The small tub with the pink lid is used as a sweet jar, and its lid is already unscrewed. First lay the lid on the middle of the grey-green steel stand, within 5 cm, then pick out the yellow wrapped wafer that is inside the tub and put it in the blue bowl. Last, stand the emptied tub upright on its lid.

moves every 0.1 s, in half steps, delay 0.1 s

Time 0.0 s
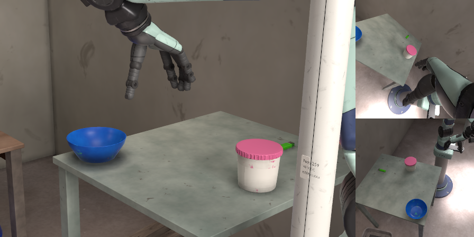C518 R493576521500600500574500567096t515488623i521606624m504606625r487607622l472604602e564516468

hold
Rt500499499i500502499
Rt500492497i500509496m500505498r500503499
Rt499485492i500515491m500514492r500509495l499505497
Rt501480487i500521485m500516489r500515490l499511492
Rt501483487i500515488m500515488r500517488l498517485
Rt499491492i500510491r500511491l499513488
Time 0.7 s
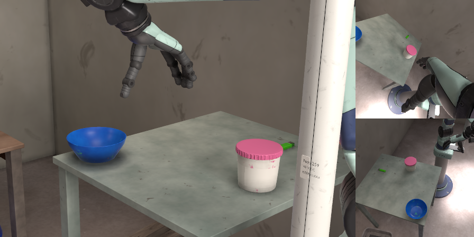C518 R493576521500600500574500567096t515474616i521619616m504618618r487615617l471610599e564516468

Rt500496496m500508494r500507494
Rt500499497r500505495l499504495
Rt500501500i500499501m500501500r500502499l500502498
R508504509t500505505i500495505m500494505r500496504l502496504
R522512522500498500500t500504505r500496504
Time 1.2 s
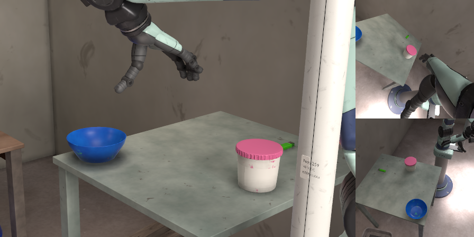C518 R493576521500600500574500567096t515464607i521629608m504630609r487629605l470622587e564516468

R541522541500492500500t500505504i500494505m500494505r500494504l501496504
R560532560500486500500t500504502i500495503m500496503r500496503
R576540574501482498500i500497502
R586544584503480499500t500502501
R590548590503480499500t500499499i500498501m500499500
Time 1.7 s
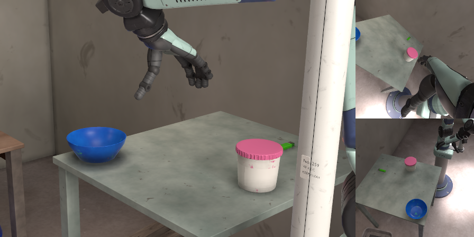C518 R502580530500600500570500572096t515471613i521621614m504622616r487622612l471618591e570514468

R592550590503478499500t500503502i500496502m500498501
R592552590503478499500t500499500i500499500m501500500
R592552590503478499500t500502501i500499500m500499500
R592554590503478499500t500506503i500497501m500498500
R592554590502478501500t500500499i500502499m500501499
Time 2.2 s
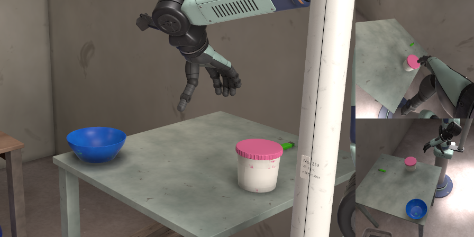C518 R519590548501600501558499581096t515473614i521619615m504620616r487622612l471618591e578513467

R592556590502478501500t500498499
R590556590503478499500m500502500
R588560589503478499500
R587562586503478499500
R579562579503480499500e473504525
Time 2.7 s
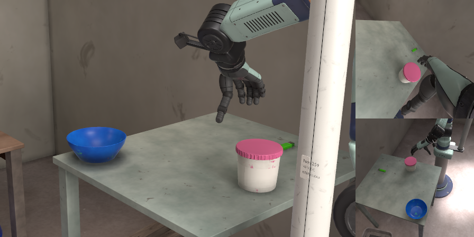C518 R537602566501600502545498589096t515473614i521620615m504621616r487622612l471618591e580513468

R570560568504482501500e467506529
R554558554504486501500e467506529
R540552539
R525542525
R513528513
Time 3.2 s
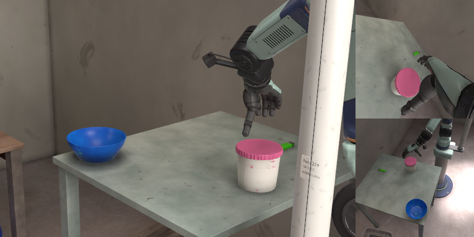C518 R550614579501600503534497594096t515473614i521620614m504621616r487622612l471618591e574514474

R504516506
hold
hold
hold
R500502500
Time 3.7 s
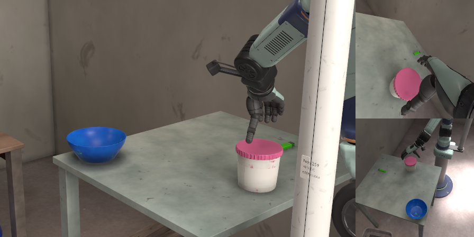C518 R552617581501600503534497594096t515473614i521620614m504621616r487622612l471618591e572515476

R500514500
R502528501
R502542501
R502550501
R500546500
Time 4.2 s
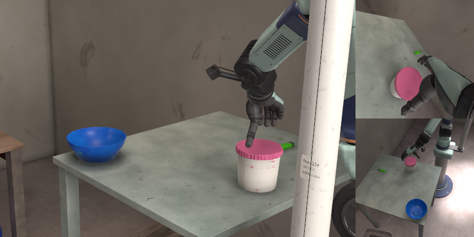C518 R552621581501600503534497594096t515473614i521620614m504621616r487622612l471618591e570515478

R500540500t500503502i500496503m500494504r500494504l500496504
R499526502t500512507i500490507m500488508r500488508l500491508
R500516500i500489507m500488507r500488508l501490508
R500508500t500509505i500488507m500487505r500488505l501489508
Ri500489505m500488502r500488502
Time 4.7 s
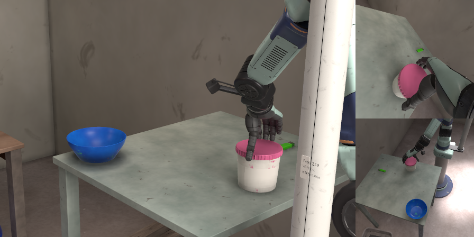C518 R552628581501600503534497594096t515482620i521612621m504611623r487612619l472610598e566517481

Rt500500501i500498501m500501500r500496501
Rt500497497i500501499
Rt500500498m500503500
Rt500502499i500495502m500493501r500499500l500497502
Rt500509503i500491503m500491501l500494503
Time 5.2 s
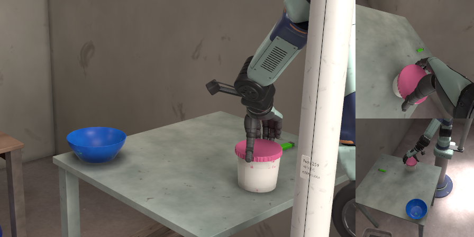C518 R552628581501600504534496594096t515479618i521608623m504608624r487604622l472603603e565517481

Rt500509504
Rt500511505r500499500l500496502
Rt500510505
R499498502r500499500
R496480505m500495501
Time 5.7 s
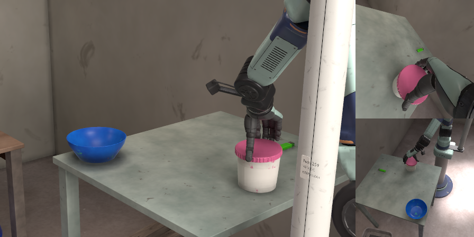C518 R552628581501600504534496594096t515481618i521604624m504604625r487603621l472596606e565517481

R492460516
R477446543500498500500
R462442574500496500500t500507503i500496500m500497500r500499500l500503498
R447458600
R448476598500496500500t500502502i500501500m500501500r500497500
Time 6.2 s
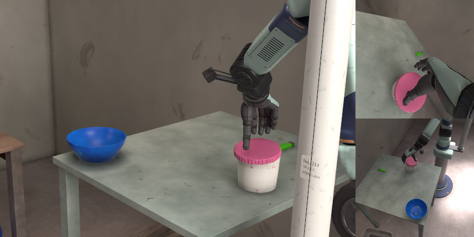C518 R549621587501600503533496594092t515491623i521598626m504599626r487602621l472596607e566517482

R464492568t500505501i500500501m500499500r500498500
R482498534t500499500i500502500m500501500
Rt500502501i500498500m500499500
Rt500502501i500498500m500499500
hold
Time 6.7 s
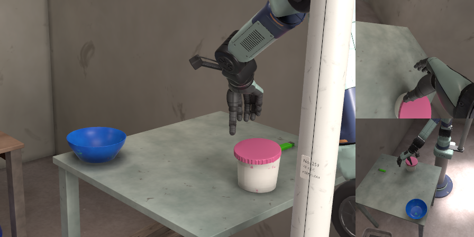C518 R542618599501600503531497595088t515495625i521597626m504598626r487600621l473596607e561520491

hold
R504498489t500496499i500504499m500503499r500503499l499506497
R510494472503502499500t499486496i500514495m500513496r500512496l499513493
R518492447510506495500t499478491i500521491m500516494r500519493l499520486
R523492425518510491500t499479489i500516492m500518492r500514494l500516489
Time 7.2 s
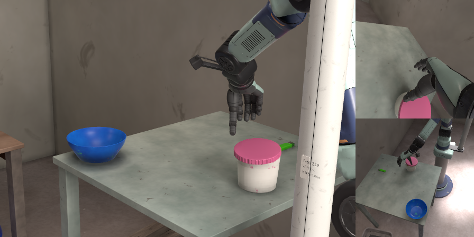C518 R543618598501600504531496595094t515493625i521601625m504602624r487604620l473600604e562520489

R524496415523512489500t501487492i500512493m500513494r500510494
R524502415523512489500t498495496r500505497l499504496
R523506425518510489500t500498499l499503497
R519510439513508492500t500500499
R514510458
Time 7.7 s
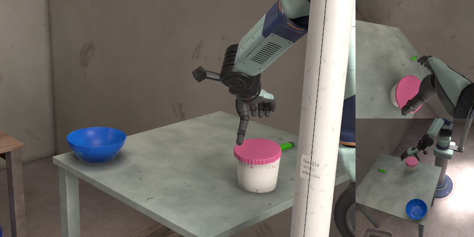C518 R548617583508598517538481591096t514473614i521620615m504621616r487622612l472617592e565516476

R508510477
R505508491
hold
hold
hold
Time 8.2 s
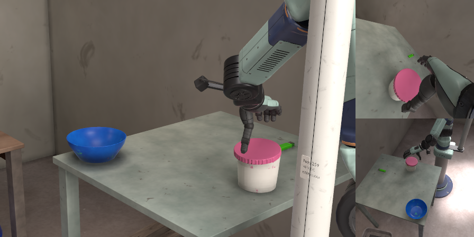C518 R550619578511597520539478589096t515477616i521621615m504621616r487622612l471618591e567515473

R499514502
R501526503
R503540503
R505544504
R505540504
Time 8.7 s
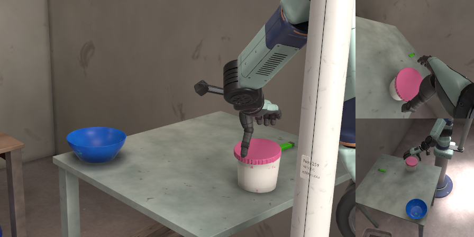C518 R550622578511597520539478589096t515477616i521621615m504622616r487622612l471618591e564516475

R505534504t500499501i500494504m500493504r500494504l500496504
R503524503t500511507i500488508m500487508r500488508l500490508
R501516503499500502500i500488508m500488508r500488508l501490508
Rt500509505i500488506m500488505r500488505l501490508
Rt500501501i500488504r500488502l501490506
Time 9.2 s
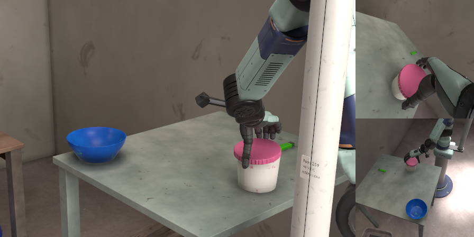C518 R551629579511598520539478589096t515484621i521611622m504611623r487612619l472609598e559518478

Rt500500499i500492503m500494501r500490501l500491505
Rr500498501
Rt500504500r500498501
Rt499504501i499497501r500499500
Rr501500500
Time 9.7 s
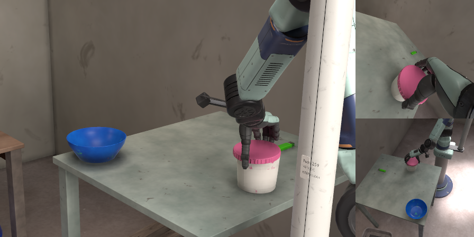C518 R551629579510598519539478589096t516483620i521605624m504605625r487602622l473595607e559518478

hold
hold
R497480501
R496460507
R487434527497498501500
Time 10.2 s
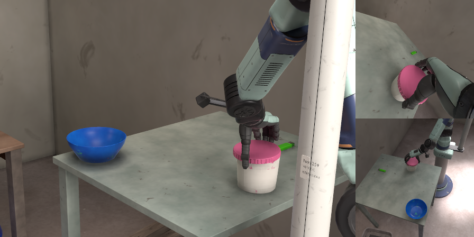C518 R551628579510598519539478589096t515483620i521605624m504605625r488603622l473595607e560518478

R478424552495496503500
R464432583492492504500
R452452604492490504500
R444476621490490505500
R443498626490490505500
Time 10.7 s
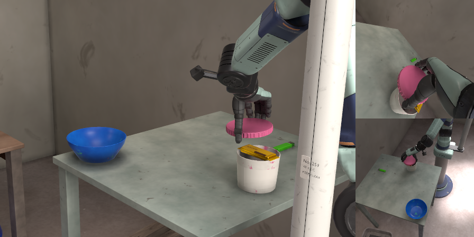C518 R546616590508598516537482591096t515483620i521605625m504605625r488603622l473595607e562517480

R443520626492490506500
R444542621492490506500
R451568608492492506500
R457588595492492504500
R467606573494494504500t500503501i500498501r499499500
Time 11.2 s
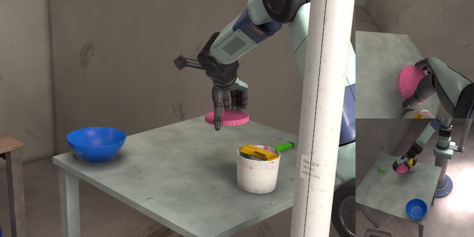C518 R534620614504599510531490595096t515483620i521605625m504605625r488603622l473595607e554527501

R475614555494494504500
R484610535
R491598520
R494578511499498502500
R498560506
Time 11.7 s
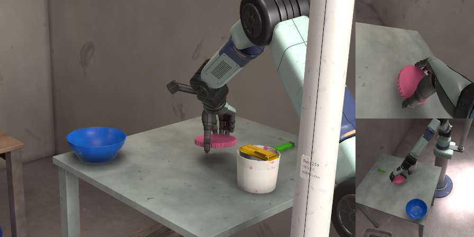C518 R529641625502600505528494596096t515483620i521605625m504605625r487603622l473595607e547540517

R499540502
R500526500t500502500m500499500l500502499
Rt500501500i500499500l500501500
R500508500t500499500i500501500m500501500r500501500
Rt500497498i500504498m500504499r500504500l500503499
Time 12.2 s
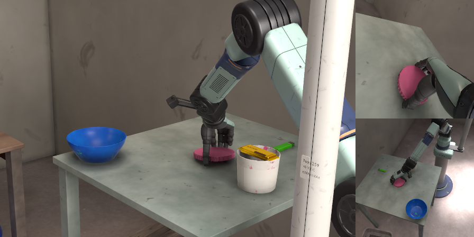C518 R529649625501600505527495596096t515483620i521604625m504605625r487602622l473595607e544544520

Rt500496498i500507497m500506498r500506499l500504498
Rt500489493i500516491m500511494r500512494l499517489
Rt500493496i500515491m500511493r501510494l500516489
Rt498498498i500511493r501509495
Rt500502501i500506496r500506497l500505496
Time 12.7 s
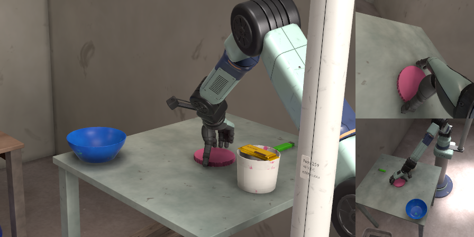C518 R529650625501600505527494596096t515473615i521616619m504616619r487614617l473609599e544544520

R500498500t500502501i500500499
R501480498l499503497
R501456496l499504497
R505424491500506500500
R508402482498514499500t500502502i500494504m501494504r500493504l499492506
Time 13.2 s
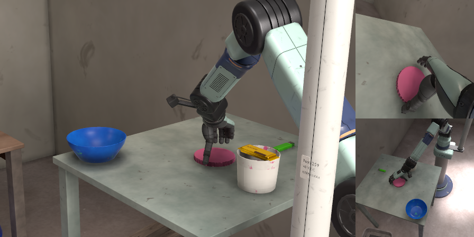C518 R529647625501600505527494596096t515475616i521618616m503620617r487620614l473613596e545543519

R518388466498522499500t500512507i500488507m500488507r500487508l499489508
R526386448497526501500i500488507m500488507r500487507l500490507
R538396426497532501500t500510505i500489506m500488505r500488503l500490506
R548412408496534501500t500511503i500489503m500489502r500487501
R555434394496538501500t500512502i500489501m500489500r500488500l500492504
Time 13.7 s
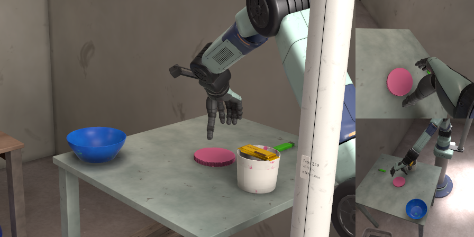C518 R533627618501600505540495591096t515486622i521606624m504606625r487605622l472602604e550532508

R560452385495540503500i500491500m500488500r500488500l501492503
R564470380495540503500t500509500i500494498m500488500r500488500l501491503
R563480382495540503500t500512500i500492499m500488500r500489500l500491502
R558492391496536501500t500512500i500489500m500495500r500495500l500494501
R552502403496532501500t500504500i500494500m500495500r500497500
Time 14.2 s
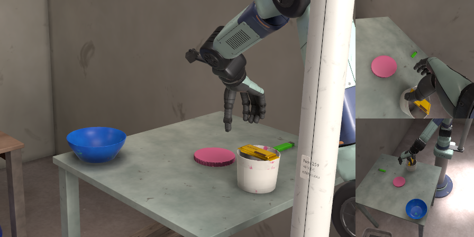C518 R544617596500600502563498578070t515503624i521590625m504587625r487585622l473587609e557522491

R540516425498524499500t500504500i500496500m500496500
R529526446498516499500t500502500i500499500m500499500
R517526470t500505500i500498500m500499500
R508520484498504499500t500501500m500499500
Rt500503500i500497500m500498500
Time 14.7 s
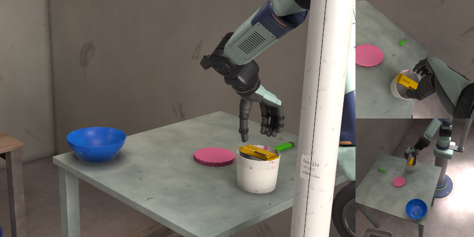C518 R552619581500600501575500567056t515511624i521582625m504583625r487582622l473584610e562518483

R501506498t501500500i501500500m500499500
R500502500t500499500i500501500
Rt500499500i500501500
hold
hold
R500518500e486504504
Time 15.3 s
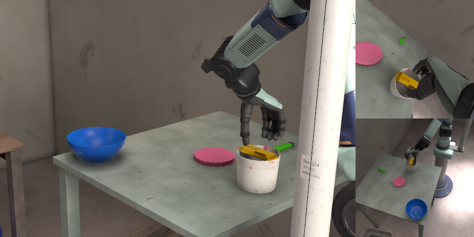C518 R552620581500600500575500566054t515512624i521581625m504581625r487582622l473584610e562518484

R501538503500498500500e477510511
R501548503
R501546503t500506500i500494500m500494500r500494500l500496500
R500534500t500512500i500488500m500488500r500488500l500490500
R500522500t500512500i500488500m500488500r500488500l500490499
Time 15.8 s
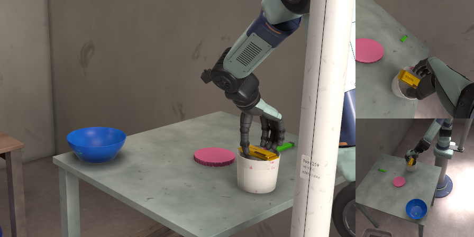C518 R552627581500600500574500567048t515515625i521578625m504578625r487579622l473581610e558520486

Rt500511500i500488500m500488500r500488500l500491499
Rt500510500i500489500m500489500r500488500l500489500
Rt500502499i500499499m500500499r500496500l500494500
R500502500t500508497i500499498
Rt501514496i500498498m500502498r500502500
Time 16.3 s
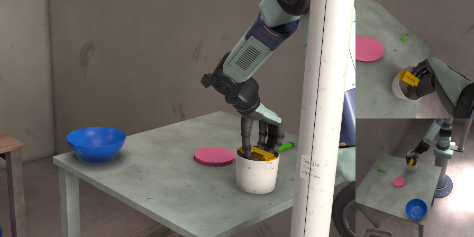C518 R552629581500600500574500567031t515521625i521567626m504567626r487565622l472566609e557521487

Rm500499499r501500500
Rt500511498i500494499m500496500r501498499l500498500
Ri500493499r501497499
R500496500t499510498r500497499l500499500
R496480501500498500500t499511498r500498499
R488460504500496500500
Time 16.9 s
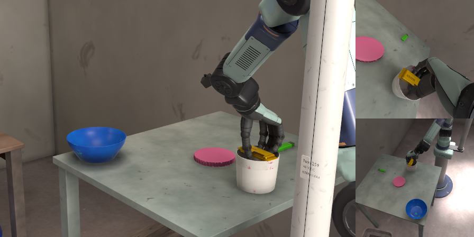C518 R552629581500600500574500567030t516523624i521568625m504568626r488566622l472565609e557521487

R465440516500490500500
R440430526500482500500
R411436538500474500500r500499500
R390450545500470500500
R378470549500468500500
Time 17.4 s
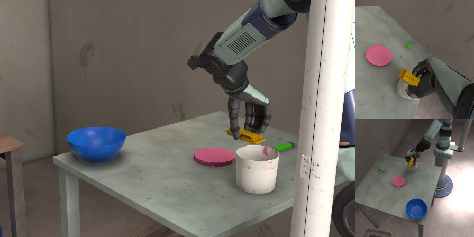C518 R542618585500600500567500574030t515524624i521568625m504568626r488566622l472565609e559519485

R370486553499466502500
R368498554499466502500
R368506554499466502500
R368512553502466501500
R370516553502466501500
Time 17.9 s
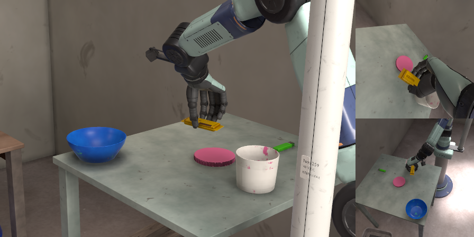C518 R516616596500600499548500588030t515524624i521568625m504568626r487566622l472565609e551525493

R370518553502466501500
R369520555500464500500
R368522554499464502500
R370524553501466503500
R370526553501466503500
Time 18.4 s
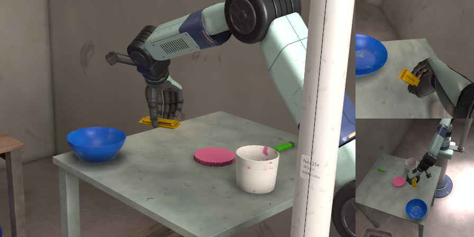C518 R490619606501600499526500597030t515524624i521568625m504568626r487566622l472565609e540535505

R370526553502466501500t501511498m501497498r500499500
R370528553502466501500
R375528553502466501500
R384530549501470503500
R397530543499472502500
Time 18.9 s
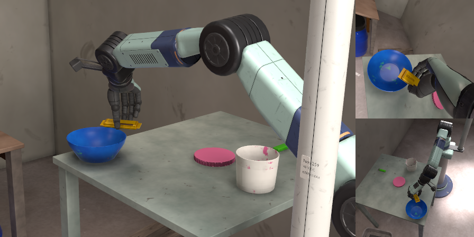C518 R464625617501600500503500600030t515524624i521568625m505568625r487566622l472565609e530553518

R416530535499480502500
R438528528499486502500
R461524516501492503500
R480518508502496501500
R492510504
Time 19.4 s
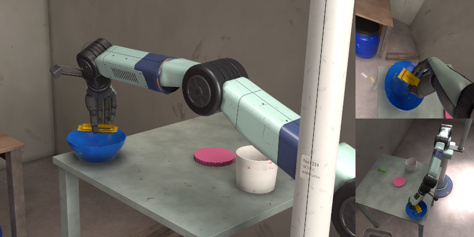C518 R450630622500600500491500600030t515524624i521568625m505568625r487566622l472565609e523576527

hold
hold
hold
R500520500
R500540500
R500560500
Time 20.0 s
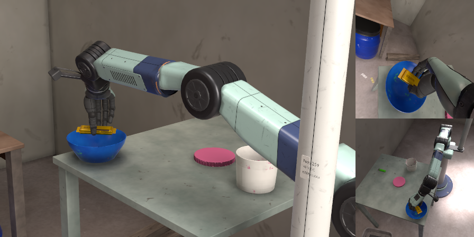C518 R449631623500600500490500600030t515524624i521568625m505568625r487566622l472565609e522578527

R500568500
R500564500t502511498
R500554500
R500538500
Rt501508498i499495499m500498499
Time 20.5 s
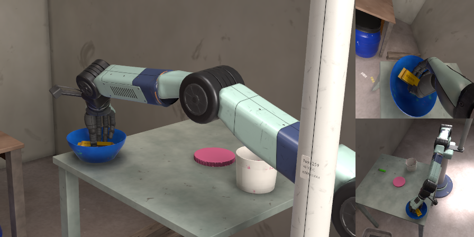C518 R449643623500600500491500600029t516524624i521568625m505568625r487566622l472565609e522580528

R500512500t500503500i500498500m500499500
Rt500499500i500501500m500501500r500501500l500501500
Rt500497500i500503500m500503500r500504500l500504500
Rt500495500i500505500m500505500r500505500l500506500
Rt499489499i500511499m500511500r500511500l500513500
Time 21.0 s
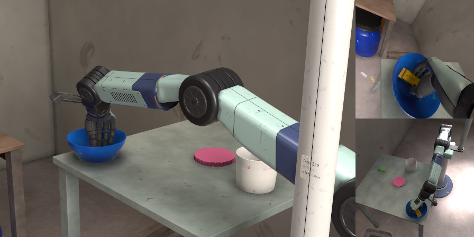C518 R449646623500600500490500600033t516522625i521570626m505569625r487568622l472566609e521581528

R500500500t499492500i500509500r500511500l501511500
Rt499496500i500505500l501508500
Rl500505500
R500496500
R503478499
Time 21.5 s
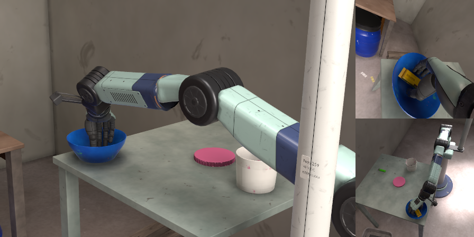C518 R449647623500600500490500600052t515513624i521580626m504580625r487580622l473581609e521581528

R505456497t500495500i500505500m500506500r500506500l500506500
R515426494t500483500i500517500m500517500r500516500l500513498
R527406488t500475498i500520499m500526499r500522499l500523491
R549394479t500471493i500526493m500530493r500526494l500524486
R572396469t498481493i500520492r500519494l500517489
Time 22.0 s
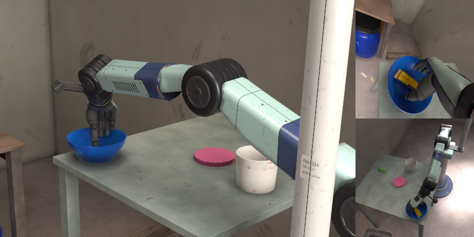C518 R451637622500600500491500600084t515498624i521596626m504597625r487596622l472597606e523574526

R592410459500500500500t498488494i500514493r500513495
R606424454r500507497l499505496
R617442449t501497499
R622456446502500501500t502499499i500501500
R627470444
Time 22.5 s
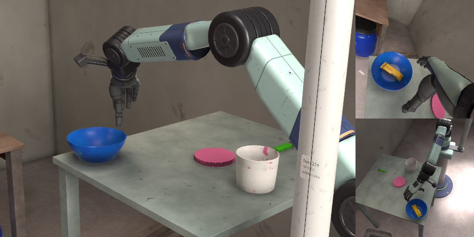C518 R469619615500600501490499600096t513477617i521617617m504617618r487618615l472615595e536547517

R629478444
R631488443
R629494442
R629498442501500498500
R631502443
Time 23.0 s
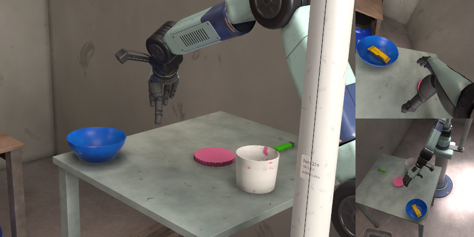C518 R494615604499600502490498600096t515476616i521617617m504617618r487618615l472615594e552528503

R629504442
R631506443
R629506442500500500500
R629508442
R627510444
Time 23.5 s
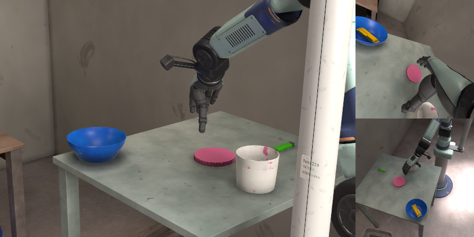C518 R520616593500600503490497599096t515476616i521617617m504617618r487618615l472615594e567519490

R624512445
R614514450
R599516456501500498500
R577520465
R557524475
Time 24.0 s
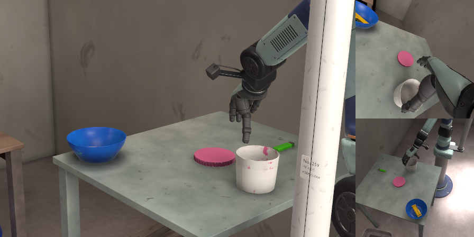C518 R544618582499600503490497599096t515476616i521617617m504617618r487618615l472615594e579514479

R537522485500500500500
R519516494
hold
hold
R500502500
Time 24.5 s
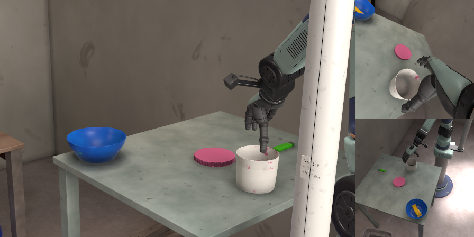C518 R552622579500600504490496599096t515476616i521617617m504617618r487618615l472615594e581514477

hold
hold
R499520497
R499540497
R499552496
R499550497t500502502i500494504m500495504r500495504l500494504
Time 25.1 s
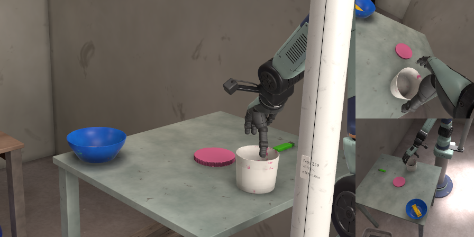C518 R552625579500600504490496599096t515476616i521617617m504617618r487618615l472615594e580514478

R499536497t500511507i500488507m500489507r500489507l500489508
R500522500i500488507m500488506r500488506l500489507
Rt500509504i500487504m500487503r500487503l500489506
Rt500514503i500488502m500488501r500488501l500495503
Rt500503501i500499500m500499500r500495500l500501500
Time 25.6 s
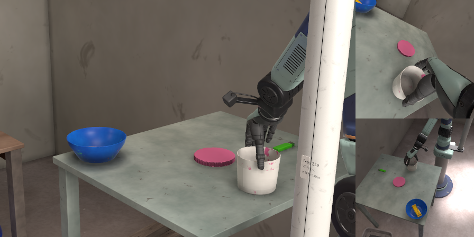C518 R552631579500600504490496599096t515486622i521602626m504602625r487602622l473597606e576515482

Rt500508502
Rt500510503i499501501m500500501
Rt500509503i499498501r500498500
Rt499511503i499491502m500492500l500497502
Ri500491502r501497501
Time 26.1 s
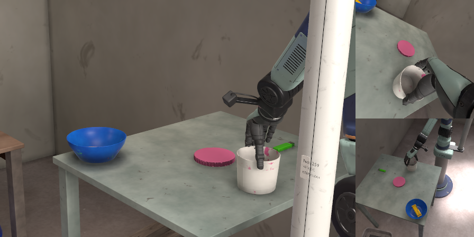C518 R552631579500600503490497599096t515489623i521604625m504603626r487601621l473599605e576515482

Ri500493501m500494500r501497501
Ri500495501m500496500
R501500498r501500500
R499484502
R495462509
R486440529
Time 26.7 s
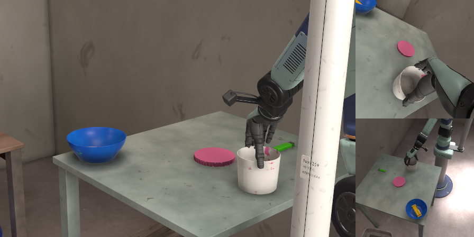C518 R552630579499600503490497599096t515487623i522601626m504601625r488600622l473594607e576515482

R474426552
R460432580
R452444600
R444464614e464524581
R441478619t501514504i499497501r500499500
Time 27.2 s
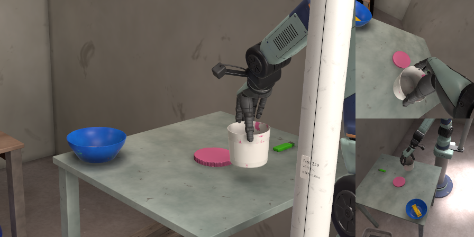C518 R545618592500600503490497599096t515487623i522601626m504601625r488600622l473594607e578516485

R438490621
R441498619
R446506609
R455512597
R465520573
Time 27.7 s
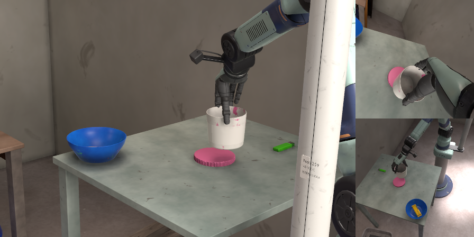C518 R533616615500600503490497599096t516488623i521602625m504602625r487600621l473594607e570523504

R474524552
R485522531
R492516516t499512503i499494501m501494501r500498501
R498510506
hold
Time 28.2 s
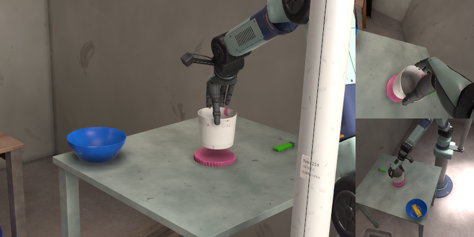C518 R529620624500600503490497599096t516489623i521602625m504602625r487601622l473595607e566529513

hold
hold
R500514500
R498528499
R498538499t498512502i500496501r500499500
R499536497
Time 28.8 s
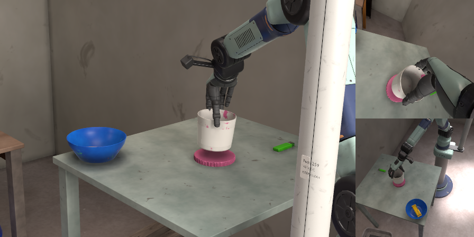C518 R529622624500600504490496599096t516489623i521601625m504602625r487600622l473595607e565530514

R501528498
R500518500t499508502i500497501m500495500
Rt500502501i500499500m500498500r500499500l500501500
R500506500t501499500i500501500m500501500r500501500
Rt501498499i500503499m500504500r500503500l500503499
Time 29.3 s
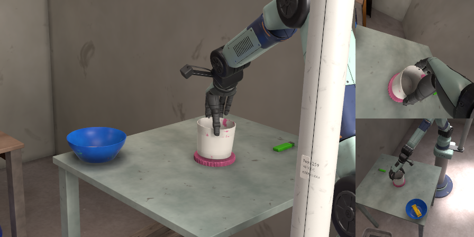C518 R529628624500600504490496599096t515488623i521602625m504602625r487600622l473595607e564532515

Rt500496499i500505499m500505500r500506500l500504498
Rt500488494i500515492m500516493r500512495l500517489
Rt500489494i500512494m500512494l500516490
Ri500509494m500508494r501508495
Rt500498498m500502498r500507496
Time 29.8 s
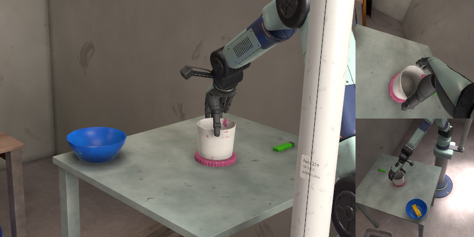C518 R529628624500600504490496599096t515478618i521615619m504616620r487612618l473608600e563532516

R500496500i500501499l499504497
R500482500
R500462500
R501436498
R499414496
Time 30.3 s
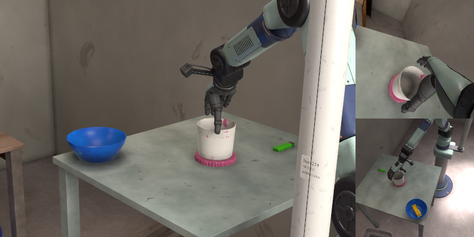C518 R529626624500600504490496599096t515476616i521618617m504618618r487619614l472615594e564531515

R501398485
R502390475
R503396465
R503408459
R504426457
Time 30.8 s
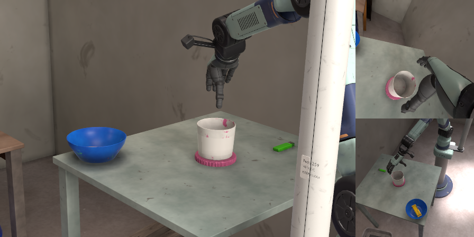C518 R529607621500600504490496599096t515476616i521618617m504618618r487619614l472615594e568525507

R503442461
R503464473
hold
hold
hold
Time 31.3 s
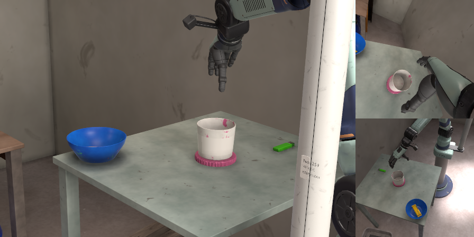C518 R530596614500600504490496599096t515476616i521618617m504618618r487619614l472615594e571521499

hold
hold
hold
hold
hold
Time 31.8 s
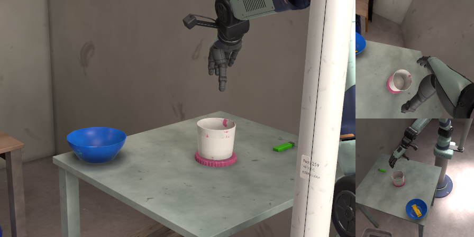C518 R530595614500600504490496599096t515476616i521618617m504618618r487619614l472615594e572521499

hold
hold
hold
hold
hold
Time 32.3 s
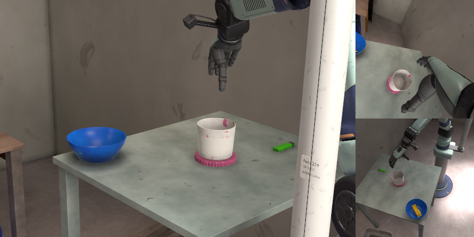C518 R530595614500600504490496599096t515476616i521618617m504618618r487619614l472615594e571521499

done
